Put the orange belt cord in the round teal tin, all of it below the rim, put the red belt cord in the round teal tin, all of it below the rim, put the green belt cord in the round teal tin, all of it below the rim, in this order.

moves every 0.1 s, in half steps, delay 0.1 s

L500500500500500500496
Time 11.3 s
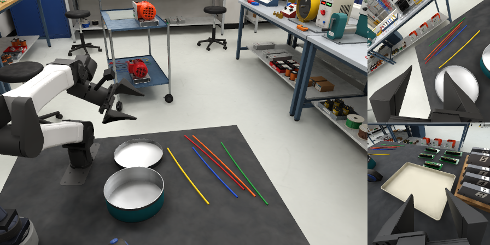C532 R486619261563552558572490431075 L469608443583555511472558423075

L504500503503504507500
L509502505510512516488
L524504516520524531500
L543506526529534549482
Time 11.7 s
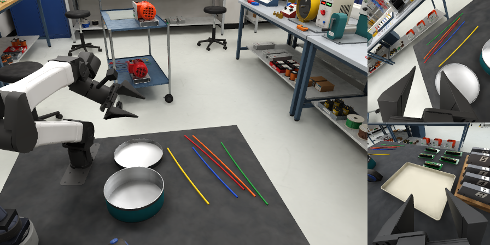C532 R486619261563552558572490431075 L471609444577564508459558430059

L561512541534536560500
L575520551533530563485
L588540559521522552500
L600560561504512531500
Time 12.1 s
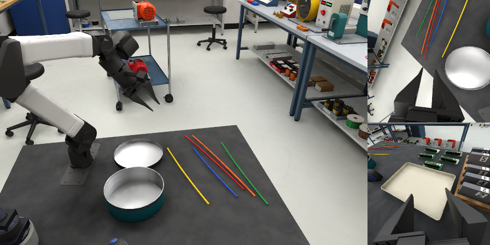C532 R486619261563552558572490431075 L484613452548587508423546455026

L597578557481504517500
L588582545462500513500
L574576533456498514500
L555566526461496519500
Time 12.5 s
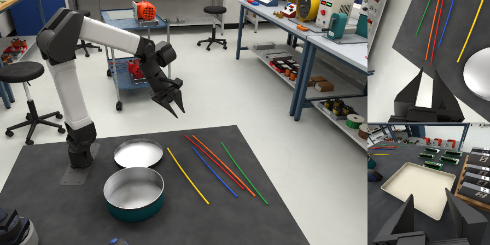C532 R486619261563552558572490431075 L501628462539591489417530452026

L536550519471496518500
L522534513480496515500
L511520508486496510500
hold
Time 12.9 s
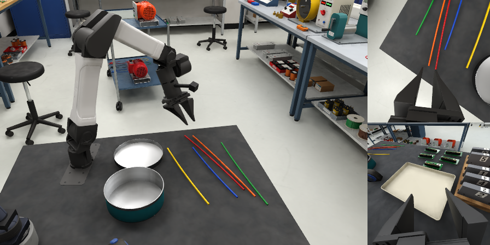C532 R486619261563552558572490431075 L506635464530592476415515449026

hold
hold
L512504490
L520510477
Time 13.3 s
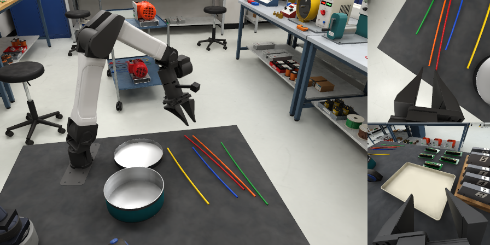C532 R486619261563552558572490431075 L507636464530592475415514448026

L526518463
L529524456498502500500
L526530457
L523536465
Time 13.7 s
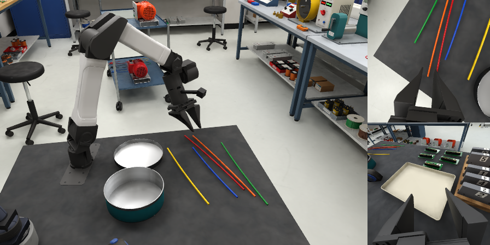C532 R486619261563552558572490431075 L513640456531592475415514449026

L514538476500500502500
L506538485
L501534492
L501528494500500502473
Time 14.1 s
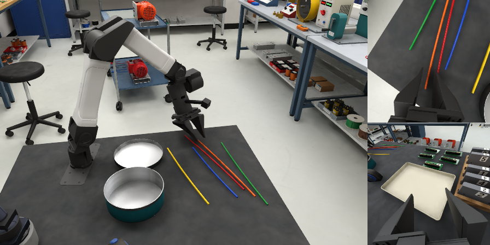C532 R486619261563552558572490431075 L515646453530592474415514449026

L500518498
L500512498
hold
hold
L500496498502500498500
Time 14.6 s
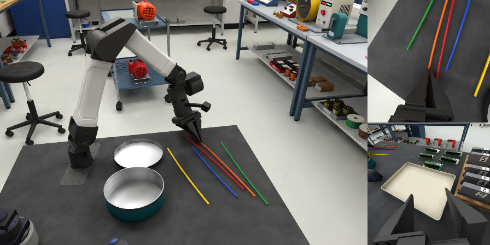C532 R486619261563552558572490431075 L515647453530592474415513449003

L501478496505500495507
L503444490508500487500
L508410485511500481500
L509384477511502479500
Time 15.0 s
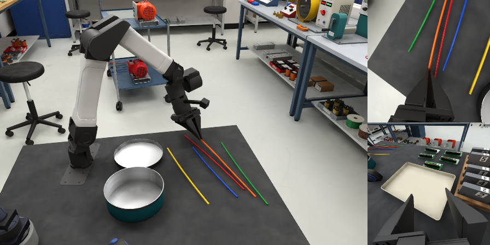C532 R486619261563552558572490431075 L515638451536591478416521450004

L511376469509502483500
L514374460508502485500
L517374450506502487500
L519376442506502487500
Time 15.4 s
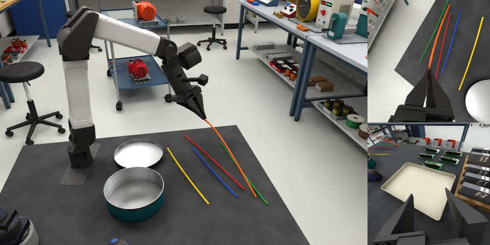C532 R486619261563552558572490431075 L518614444546587483418533453004

L515380441510504487500
L498384443516512486500
L481388449520520485500
L460402458525528483500
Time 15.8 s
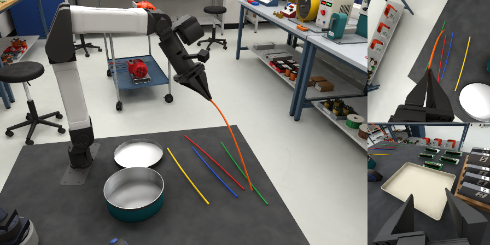C532 R486619261563552558572490431075 L519592433552584487419545463004

L445414462527536484500
L434430468529540484500
L429440471529544482500
L423450477529546482500
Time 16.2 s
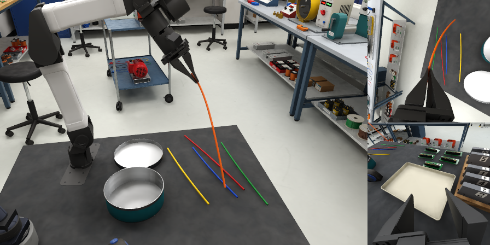C532 R486619261563552558572490432075 L507578426558580488419558494004

L418456478529548484500
L418466480528548486500
L419472486528548486500
L425480489524542487500
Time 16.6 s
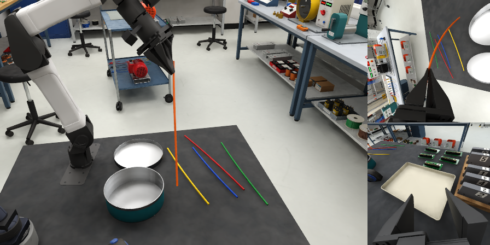C532 R486619261563552558572490431075 L491571423562577484429563532004

L434484492520536489500
L446488494518528490500
L458492496513522492500
L470496496509516495500
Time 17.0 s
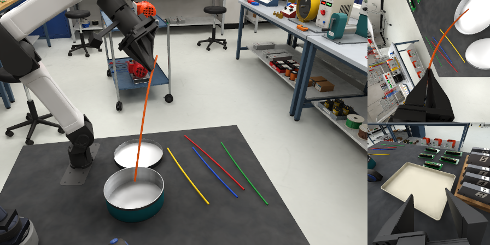C532 R486619261563552558572490431075 L480569422563575481442562553004

L480496497505510497500
L488498498502506498500
hold
hold
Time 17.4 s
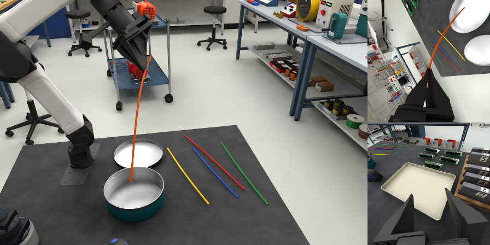C532 R486619261563552558572490431075 L478569422563575480445561557004

hold
hold
hold
hold
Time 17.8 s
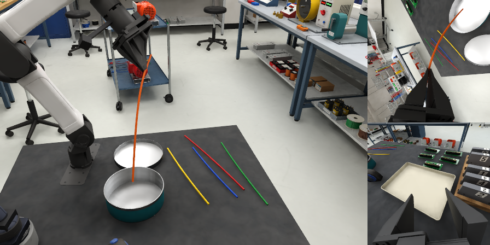C532 R486619261563552558572490431075 L478569422563575480445561557004

hold
hold
L497508495497496506500
L493522493494490511500
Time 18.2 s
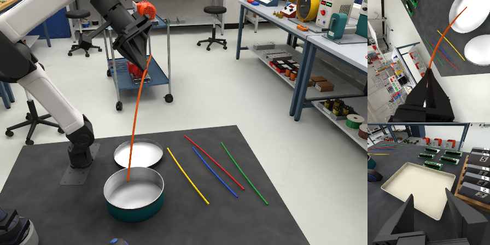C532 R486619261563552558572490431075 L478570421562576480444561556004

L488546488493484523500
L485566482489482533500
L485582476490484539500
L488590474495490538500
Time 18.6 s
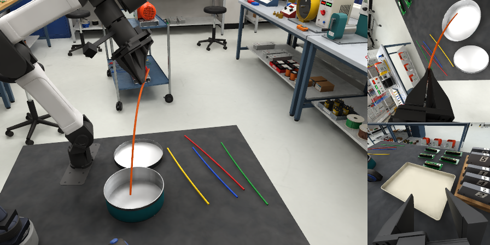C532 R486619261563552558572490431075 L475581418548586481427551545004

L494590473508504529500
L501586476519522519500
L513572480527554506500
L520554485531580498500
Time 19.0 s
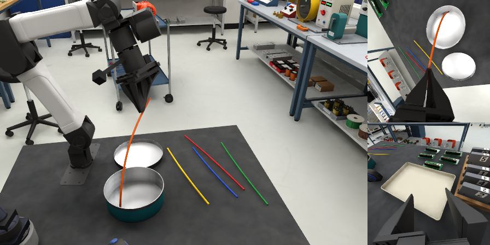C532 R486619261563552558572490432075 L475597413533593484429535561004

L526544488533596497500
L526540486533600495500
L527540482533598493500
L528542478532596490500
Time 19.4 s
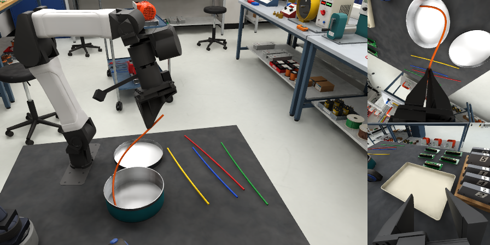C532 R486619261563552558572490431075 L480606411526596486486518597004

L531546470532590489500
L532550464532586487500
L526554459531586484500
L522554457531588484500
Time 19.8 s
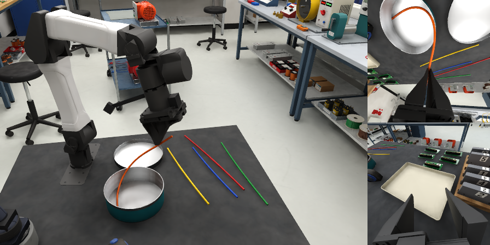C532 R486619261563552558572490432075 L486615404528596491546495589004

L511548455529590484500
L503544452527592484500
L491540452525594483500
L485536453523596481500
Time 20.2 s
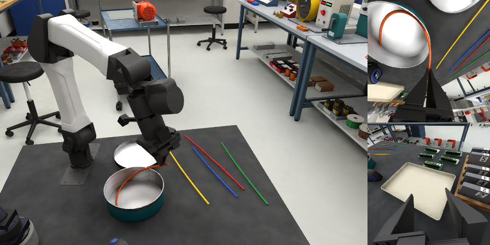C532 R486619261563552558572490431075 L488624395533594489587474542004

L477532460524586477500
L474530468522570475500
L473534478520552475500
L476538484517534478500
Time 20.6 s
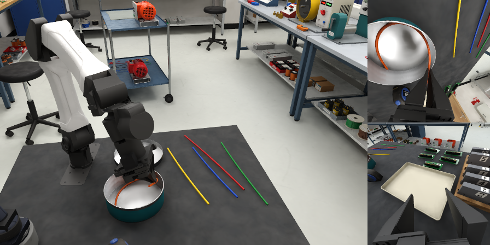C532 R486619261563552558572490432075 L483630388541590484590457491004

L485542492512518488500
L495546495
L502550498
L504548501
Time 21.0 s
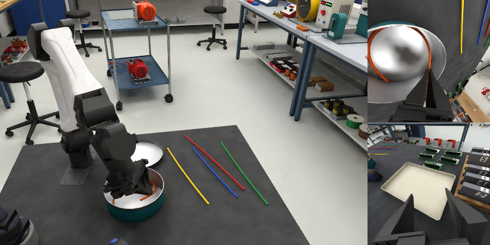C532 R486619261563552558572490431075 L482639386545588485586453483004

L504538503
L503526505
L501516504
hold
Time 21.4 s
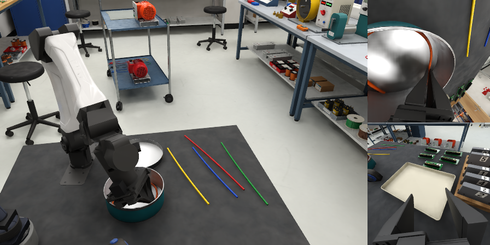C532 R486619261563552558572490431075 L483643386546588484586452483004

hold
hold
L500506502495508503510
L504504501489516506509
L508502501487516506500
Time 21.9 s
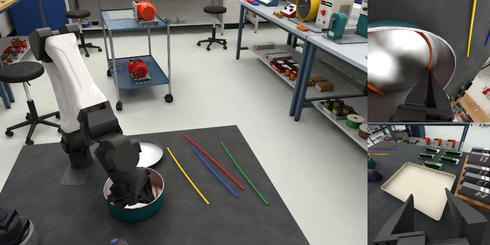C532 R486619261563552558572490431075 L484644386544588481586453481014

L510498501487508504500
L509494507492492503500
L506490513496478501500
L504482513498476500500
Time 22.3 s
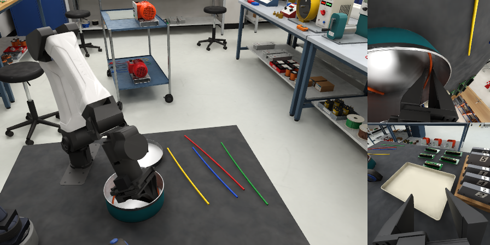C532 R486619261563552558572490432075 L485644387541588475587454483013

L504474513498480500500
L503478508498486498500
hold
L502496502500498500500
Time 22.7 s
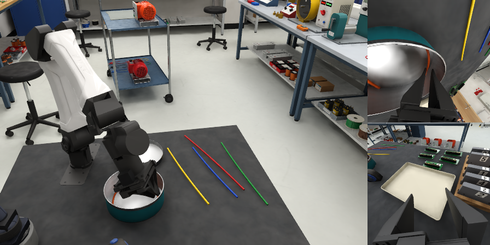C532 R486619261563552558572490431075 L485640389544587479588454494013

L502498500
hold
hold
L496490501
L490480503
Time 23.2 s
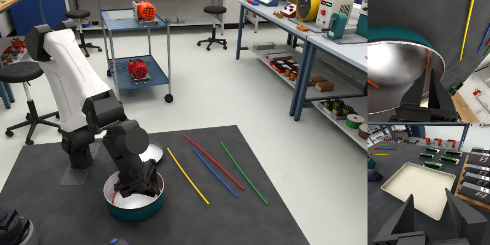C532 R486619261563552558572490431075 L485640389544587479589454494013

L485456504
L485436506498496500500
L493424519489476506500
L502428539478452515503
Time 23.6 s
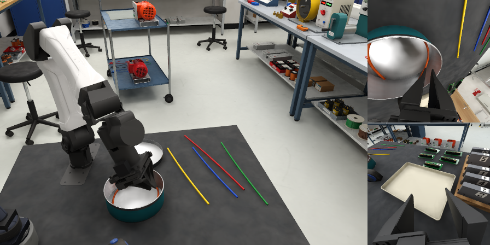C532 R486619261563552558572490431075 L483631390544587479589455497013

L508448556467428521500
L512468568460410524500
L515482575460402524500
L520488574461400521500
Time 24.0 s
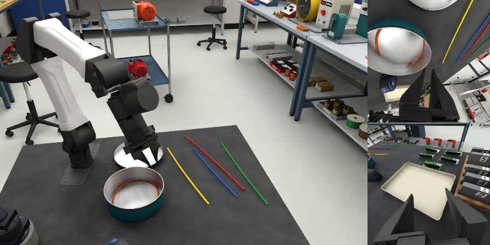C532 R486619261563552558572490431075 L485622402541589481582473551016

L520494574463398519500
L519498576465396517504
L517500575467396515500
L517500575468398513500
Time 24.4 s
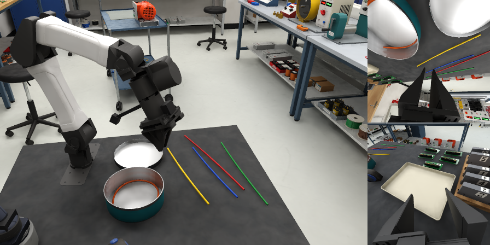C532 R486619261563552558572490431075 L488621417541590488529499596020

L517500575464396511500
L519500576462396509500
L517502575460396508500
L519504576458398508503
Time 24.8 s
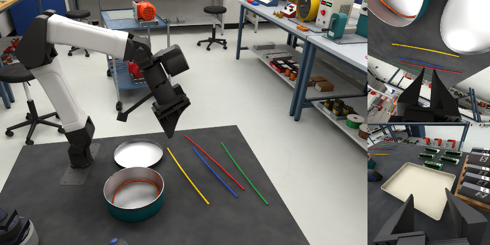C532 R486619261563552558572490431075 L492622431540591496459522588020

L518508573454400509500
L518516571450404511500
L518524571448406513500
L518528573447408517500
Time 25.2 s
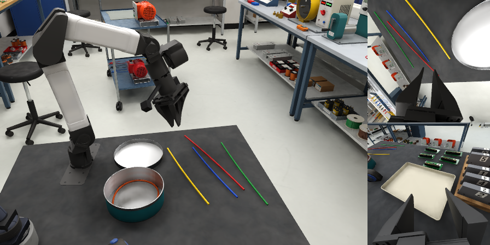C532 R486619261563552558572490431075 L495624446538592493413538533023

L518534571449412519500
L517540565453418519500
L513540552461432519500
L510534542467448515500
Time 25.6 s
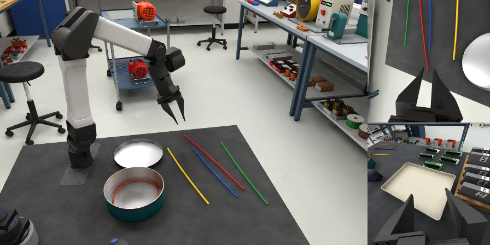C532 R486619261563552558572490431075 L499631459533593482409526467023

L508524531478464511500
L505516521485478508500
L503508510492488503500
hold
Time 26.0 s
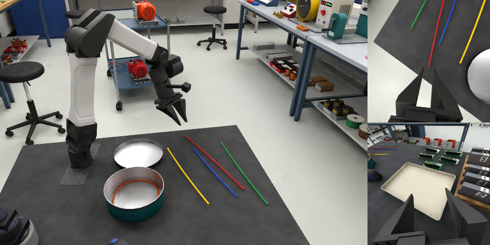C532 R486619261563552558572490431075 L500635464531592476418514445023

hold
hold
L510508489
L519514479
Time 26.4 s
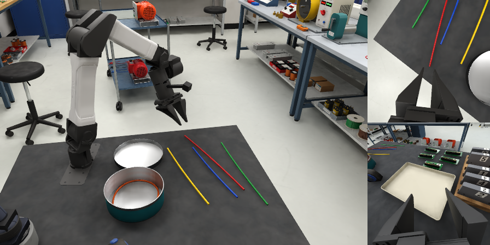C532 R486619261563552558572490431075 L501636464532592476418514444023

L527522466
L530528460500500502500
L528534460
L523538467
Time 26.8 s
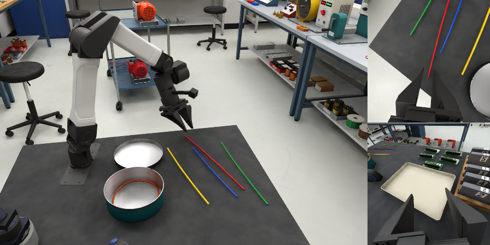C532 R486619261563552558572490431075 L506641457532592476418514444023

L513540478
L508538485
L503532492
L501526494500500500477
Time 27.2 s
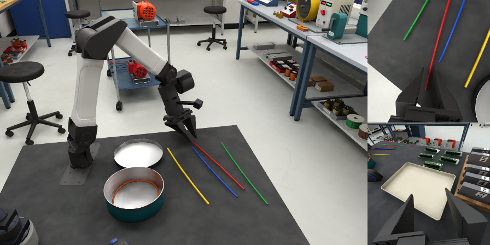C532 R486619261563552558572490431075 L509647454531592476418514444023

L500518498
L498520498
hold
L502518500502500502500
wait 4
L500504500504500499507
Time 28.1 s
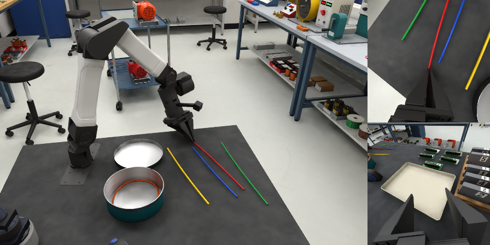C532 R486619261563552558572490431075 L508647453532592475418513444003

L500484498507500495500
L501448492510502489500
L506408489515502482500
L509382479515502478500
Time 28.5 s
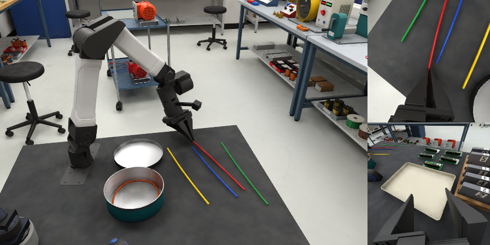C532 R486619261563552558572490431075 L508641452535591478418519445004

L511372467513502480500
L515372454509504483500
L518374446508504485500
L513380441512510486500
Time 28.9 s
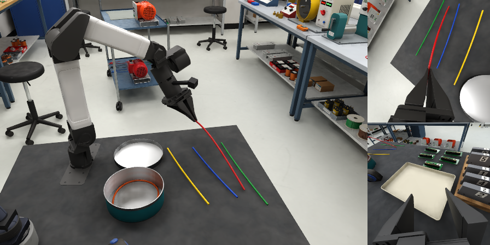C532 R486619261563552558572490431075 L511617445547587485421534449004

L505382440518516486500
L492390442522524485500
L482398443527534484500
L471410447529544484500
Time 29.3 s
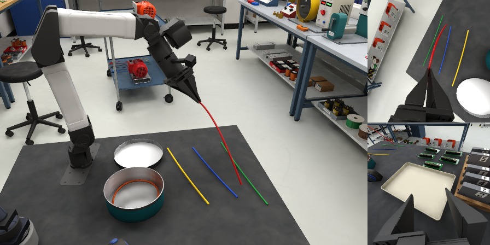C532 R486619261563552558572490431075 L512595434554584489419547465004

L467418451531550484500
L462432456532554487500
L457442459534558487500
L455452465534560487500
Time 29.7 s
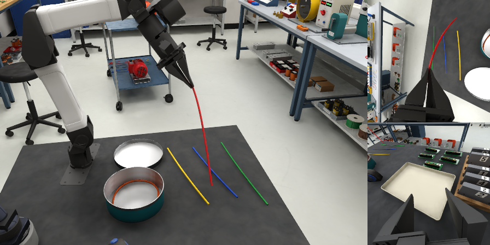C532 R486619261563552558572490431075 L505581424558581487419559505004

L452458467534562487500
L452466469534562489500
L452472471534562491500
L455480475531556492500
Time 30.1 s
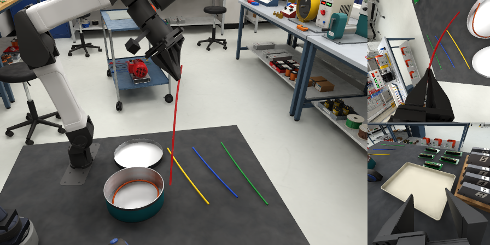C532 R486619261563552558572490431075 L496574418557580482436558550004

L460486480527548494500
L468494485521536495500
L473496488517528494500
L481496491513520496500
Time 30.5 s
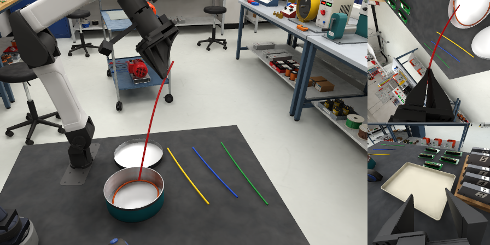C532 R486619261563552558572490431075 L489572415554581478457549576004

L487496494508514497500
hold
L496498499
hold
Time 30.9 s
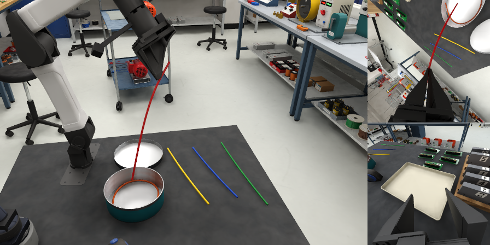C532 R486619261563552558572490431075 L487571414554581478464546581004

hold
hold
hold
hold
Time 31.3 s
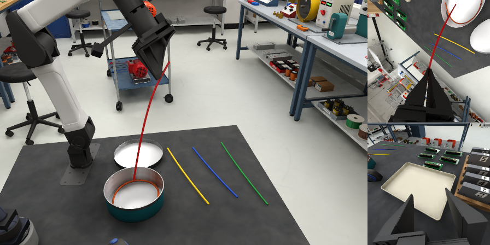C532 R486619261563552558572490431075 L487571414554581478464546581004

hold
hold
hold
L496510497499496504500
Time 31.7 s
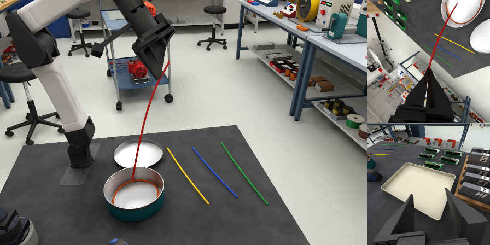C532 R486619261563552558572490431075 L487571414554581478464546581004

L493524495497492510500
L489548490495488520500
L490566484494484527500
L491582478494486529500
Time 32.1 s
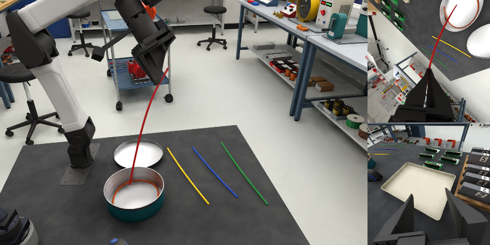C532 R486619261563552558572490431075 L486578412547586479455544578004

L493588477498492528500
L497590477509506522500
L501584476518524513500
L505570479526554504500
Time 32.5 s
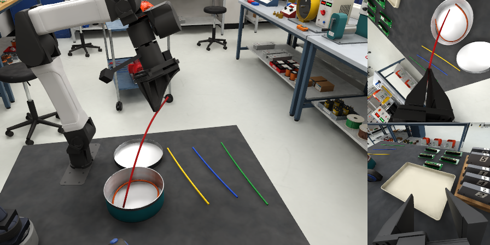C532 R486619261563552558572490431075 L485595408532593481447534578004

L509556483533582499500
L510546487535596497500
L508544485535600495500
L509546479534598491500
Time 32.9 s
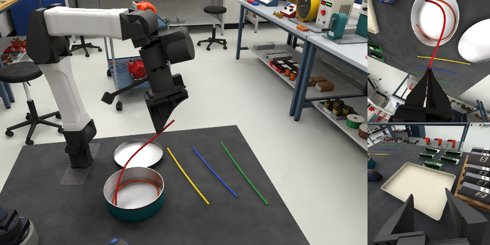C532 R486619261563552558572490431075 L486605405524596486497515599004

L510550473530594486500
L509554469529590482500
L507554469528588478500
L503550464524590475500
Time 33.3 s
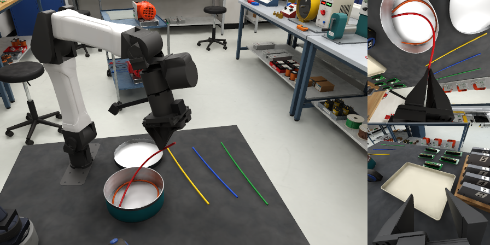C532 R486619261563552558572490431075 L488615400527596491558492581004

L500546462522594475500
L493540463522594477500
L485538463521596479500
L476534470521588479500
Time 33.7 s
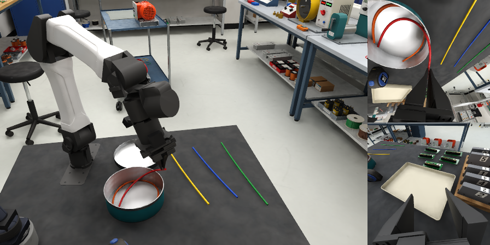C532 R486619261563552558572490431075 L488624392535592484591470528004

L471534478522576477500
L470536484522558477500
L473538490519538481500
L483542493512520488500
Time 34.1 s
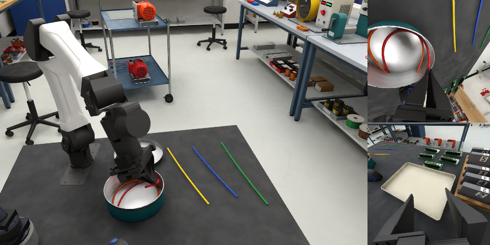C532 R486619261563552558572490431075 L483631387541589479587455479004

L492546497505508495500
L500548498
L504548501
L502538500
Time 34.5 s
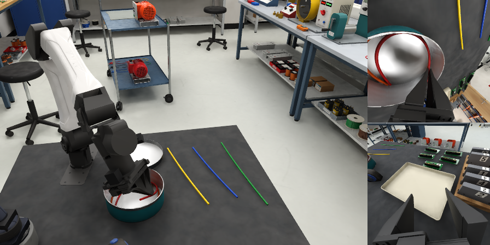C532 R486619261563552558572490431075 L483639386543588480584452473004

L502526502
hold
L499508504
hold
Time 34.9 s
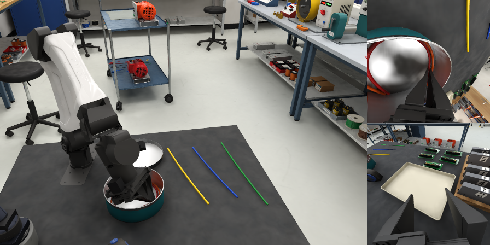C532 R486619261563552558572490431075 L483643386544588480583452473004

hold
L502506502495502505510
L504504501489502506509
L508502501487500506500
L510498501487494504500
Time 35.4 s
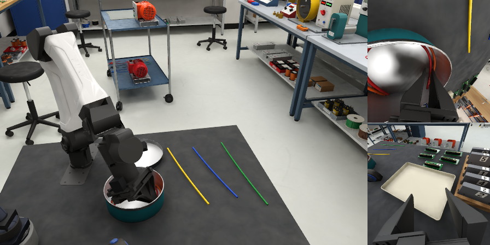C532 R486619261563552558572490431075 L484643386541588476585453474013

L509494505492482503500
L508488511496474499500
L508480511498474500500
L506476513498480500500
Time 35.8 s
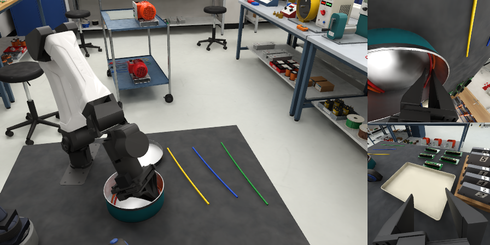C532 R486619261563552558572490431075 L485642388543587477588454487013

L503480507500488500500
hold
hold
hold
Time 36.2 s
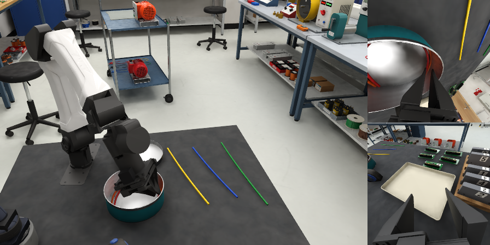C532 R486619261563552558572490431075 L486639389544588479589454493013

L496490501
L490480503
L483456506
L485434508496496499503
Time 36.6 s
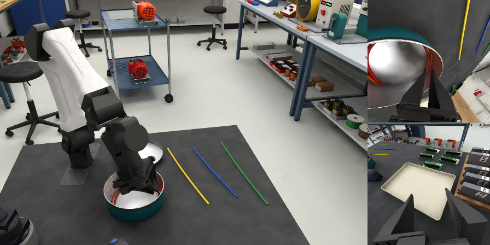C532 R486619261563552558572490431075 L484636390543588480589454493013

L499426518487474506500
L515434533476450515500
L532452547466426523500
L538470556460412526503
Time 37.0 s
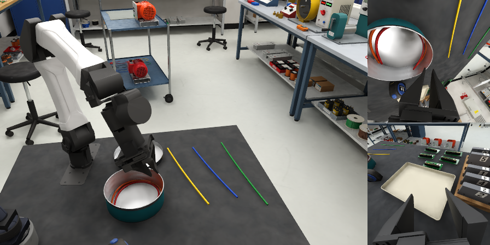C532 R486619261563552558572490431075 L486623395542588480589463526016

L544486559460404526500
L547492564460402523503
L549496566465402519500
L551498568467400517500
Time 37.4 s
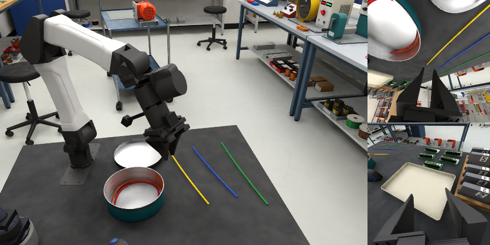C532 R486619261563552558572490432075 L495621408541590483555490583022

L551500566467400515500
L551500568466400513505
L549500568464400511500
L551500568462400511500
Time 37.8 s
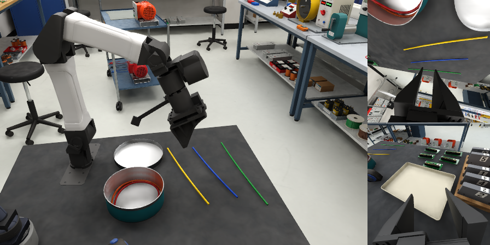C532 R486619261563552558572490431075 L505621421541591491489515598027

L551502566462404511500
L551504566458406510500
L549510564454408513500
L549516564449408517503
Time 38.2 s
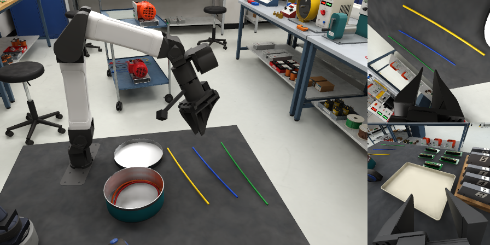C532 R486619261563552558572490431075 L515622433540591492432536564027

L549522564448410521500
L547528564450414525500
L546536561452420527500
L544544557456426528500
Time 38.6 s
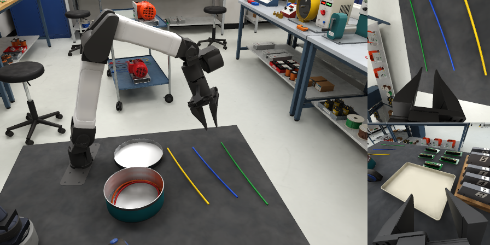C532 R486619261563552558572490431075 L525627446533593482406534502030

L537544548462438527500
L529538539471452522500
L518528527480466515500
L512520518486478510500
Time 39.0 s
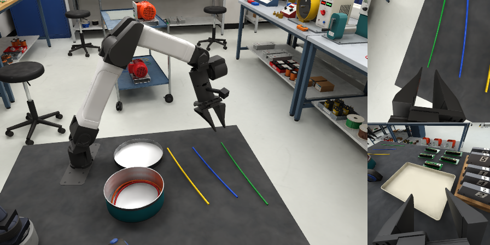C532 R486619261563552558572490431075 L531634453528592473409516463030

L507510509
hold
hold
L500502500498498502500
hold
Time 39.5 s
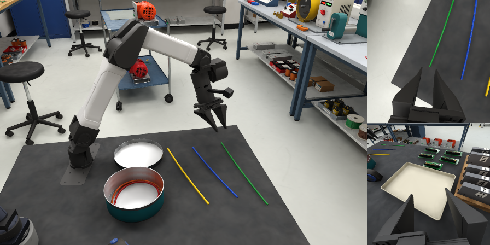C532 R486619261563552558572490431075 L531636454527592472410514459030

hold
L506506489
L510512473
L512522459498500500500
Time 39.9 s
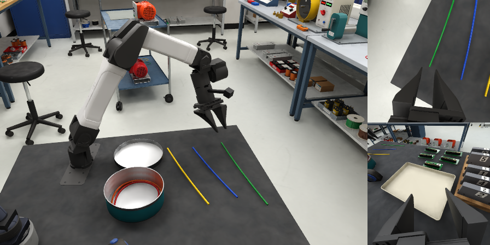C532 R486619261563552558572490431075 L532636453527592472410513459030

L511528449
L511532451500502500500
L512534459
L510534473
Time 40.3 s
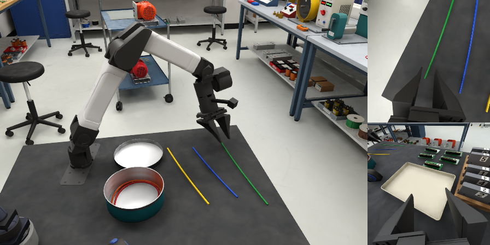C532 R486619261563552558572490431075 L534642444526592471410513459030

L506534485
L501534492
L499532494500500502470
L497522495
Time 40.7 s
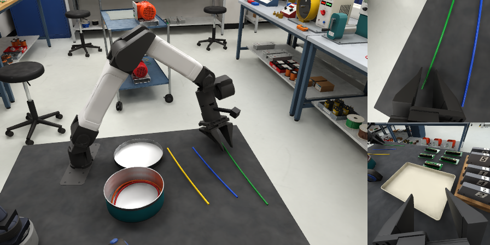C532 R486619261563552558572490431075 L536647441527592471410514459030

L496520497
hold
hold
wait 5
L498506498504504499507
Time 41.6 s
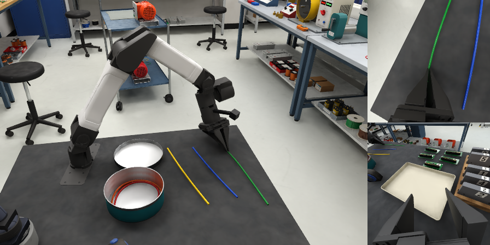C532 R486619261563552558572490431075 L536647441528591470410514459003

L498490498505510495500
L497456493508516487500
L498418488509520477500
L503382480510512471500
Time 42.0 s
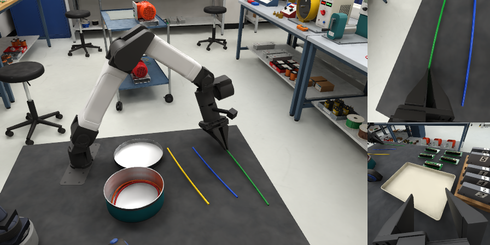C532 R486619261563552558572490431075 L535641440531591471408522469004

L504366470508502471500
L498366457510498475500
L489376450511498479500
L475386452515506482500
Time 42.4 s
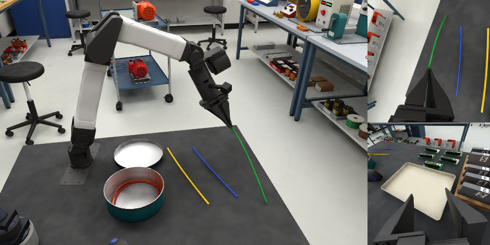C532 R486619261563552558572490431075 L536615432548585477413541472004

L460392458521516483500
L445400464525528483500
L434408466527538484500
L427422471528544486500
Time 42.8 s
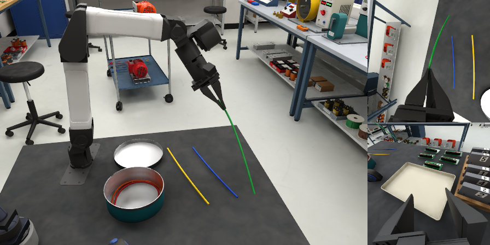C532 R486619261563552558572490432075 L526596425553582481416553494004

L423436475530550486500
L418448478530554488500
L416456482532554490500
L417462484531554492500
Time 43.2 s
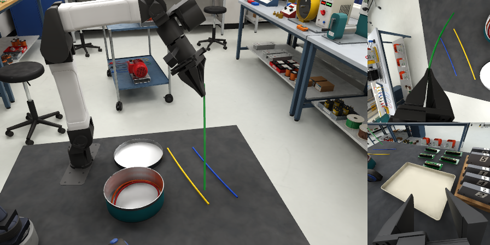C532 R486619261563552558572490431075 L510585421553582480425556534004

L417468484531554494500
L427478489527548496500
L434486492525540498500
L446492494520532499500
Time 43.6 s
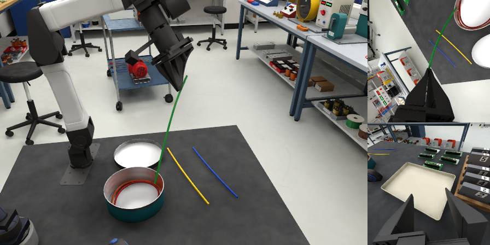C532 R486619261563552558572490431075 L496581418548585479443549566004

L458494496516526498500
L472496498510518497500
L482496499508512499500
L490496499
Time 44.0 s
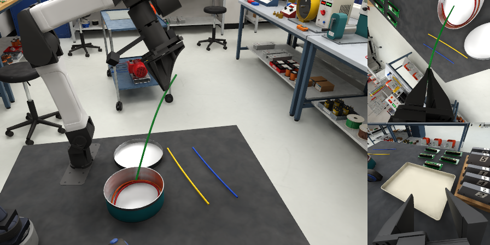C532 R486619261563552558572490431075 L490581418546587480452543577004

hold
L498498500
hold
hold
L496510497499498504500
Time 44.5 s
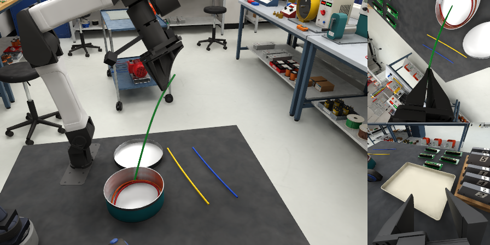C532 R486619261563552558572490431075 L489580418545587480453542577004

L493526495497496508500
L489550490494494515500
L488570486491492523500
L491584480492492525500
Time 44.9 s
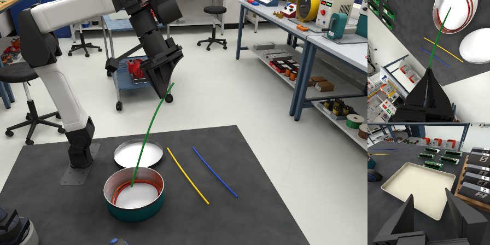C532 R486619261563552558572490431075 L488589416537590478446540574004

L491590476495496523500
L494588473502508516500
L498580473513526508500
L503560476527556498500
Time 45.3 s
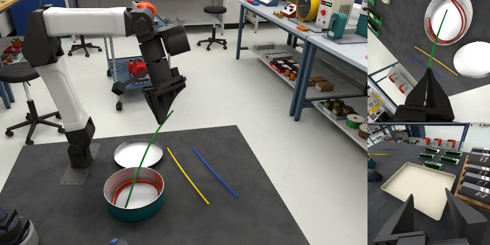C532 R486619261563552558572490431075 L487606411525594478446533578004

L507542483536582491500
L506532485539598485500
L507528483539600483500
L507530477537598483500
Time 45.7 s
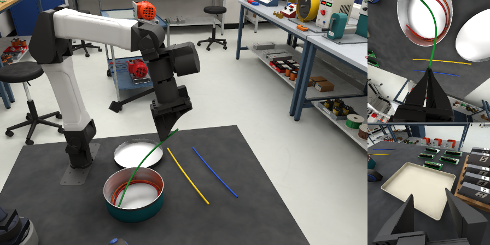C532 R486619261563552558572490431075 L488613408524596487504512599004

L509536469535598481500
L503538466533596481500
L499538464533596481500
L493536463529594482500
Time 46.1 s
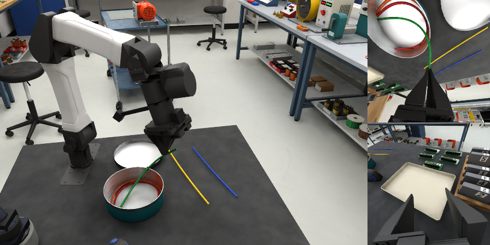C532 R486619261563552558572490431075 L489620402530595492565485575004

L487538462527594484500
L479538467529586482500
L472538472529576480500
L471538480530558476500
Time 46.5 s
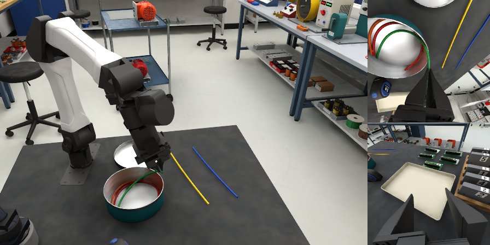C532 R486619261563552558572490432075 L486627395537592490591465521004

L474538486526538473500
L483542491517520480500
L492546499
L500546500
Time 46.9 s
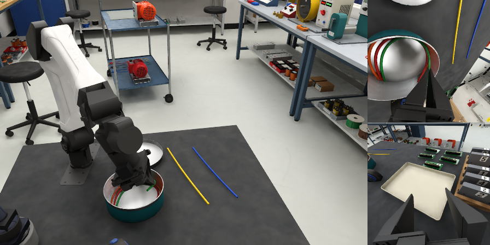C532 R486619261563552558572490431075 L483635392548588494588452501004

L504546503
L504538503
L503528505
hold
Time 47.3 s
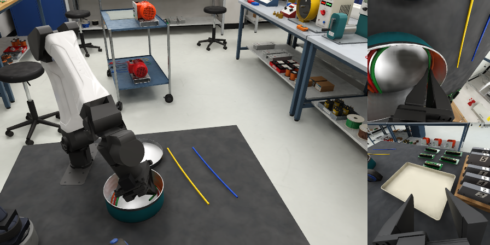C532 R486619261563552558572490431075 L484642392548587494588452501004

L497510504
hold
hold
L499506504495494503510
L501504504490488503509
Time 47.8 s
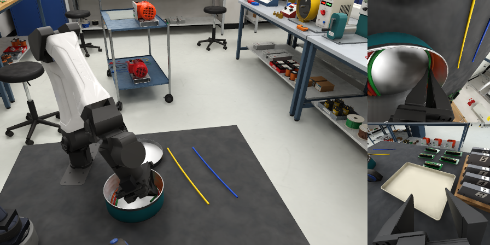C532 R486619261563552558572490431075 L485642392548587493588452501004

L501504506488482502500
L501502506488478502500
L501496510490474501500
L500488514494470499500
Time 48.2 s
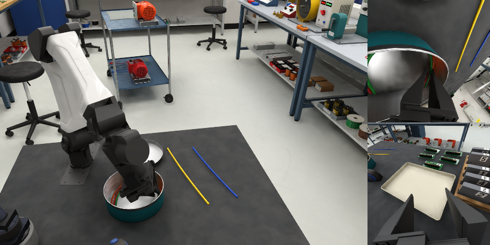C532 R486619261563552558572490432075 L485643393548587493587453516013

L498480514498472500500
L499476510500478500500
L499482506500488500500
hold
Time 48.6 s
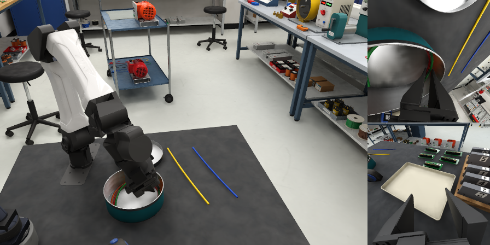C532 R486619261563552558572490431075 L485639396549587500583454531013

hold
hold
L494484499
L486468498500498500504
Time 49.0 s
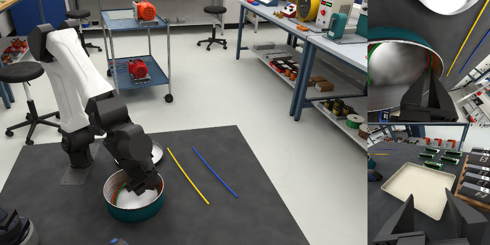C532 R486619261563552558572490431075 L484638396548588500583454531013

L482442497
L486420500496496499537
L509404524484484502500
L530406547473472508530
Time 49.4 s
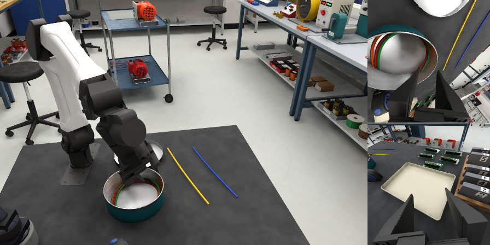C532 R486619261563552558572490431075 L482625397548588499582456537053

L543426563466464511500
L544450561468466511505
L534470547476476509500
L524482532483484504500
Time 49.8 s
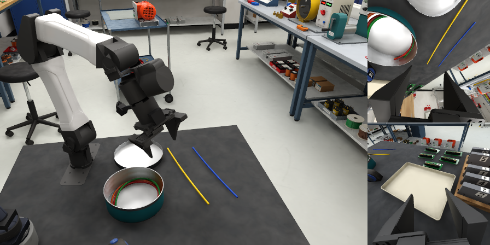C532 R486619261563552558572490432075 L490614408543590490574472562075

L514490518
hold
hold
L500500498500500502500
hold
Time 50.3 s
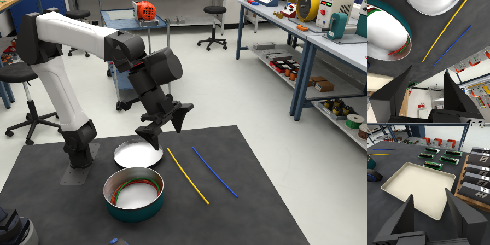C532 R486619261563552558572490431075 L492613410543590489571474565075

L502500502
hold
hold
hold
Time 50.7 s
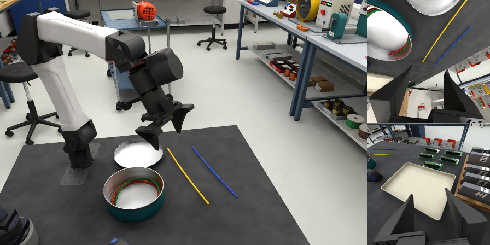C532 R486619261563552558572490431075 L492613410542590489571475565075

hold
hold
hold
hold
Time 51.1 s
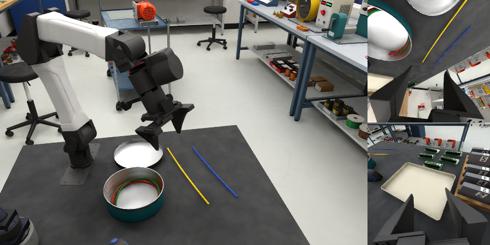C532 R486619261563552558572490431075 L492613410543590489571474565075

hold
hold
hold
hold
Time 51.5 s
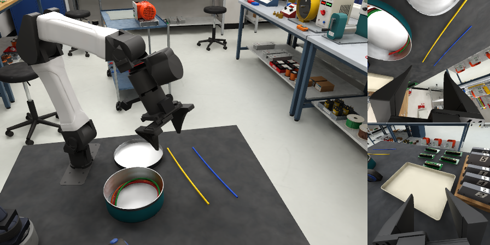C532 R486619261563552558572490431075 L492613410543590489571474565075

done
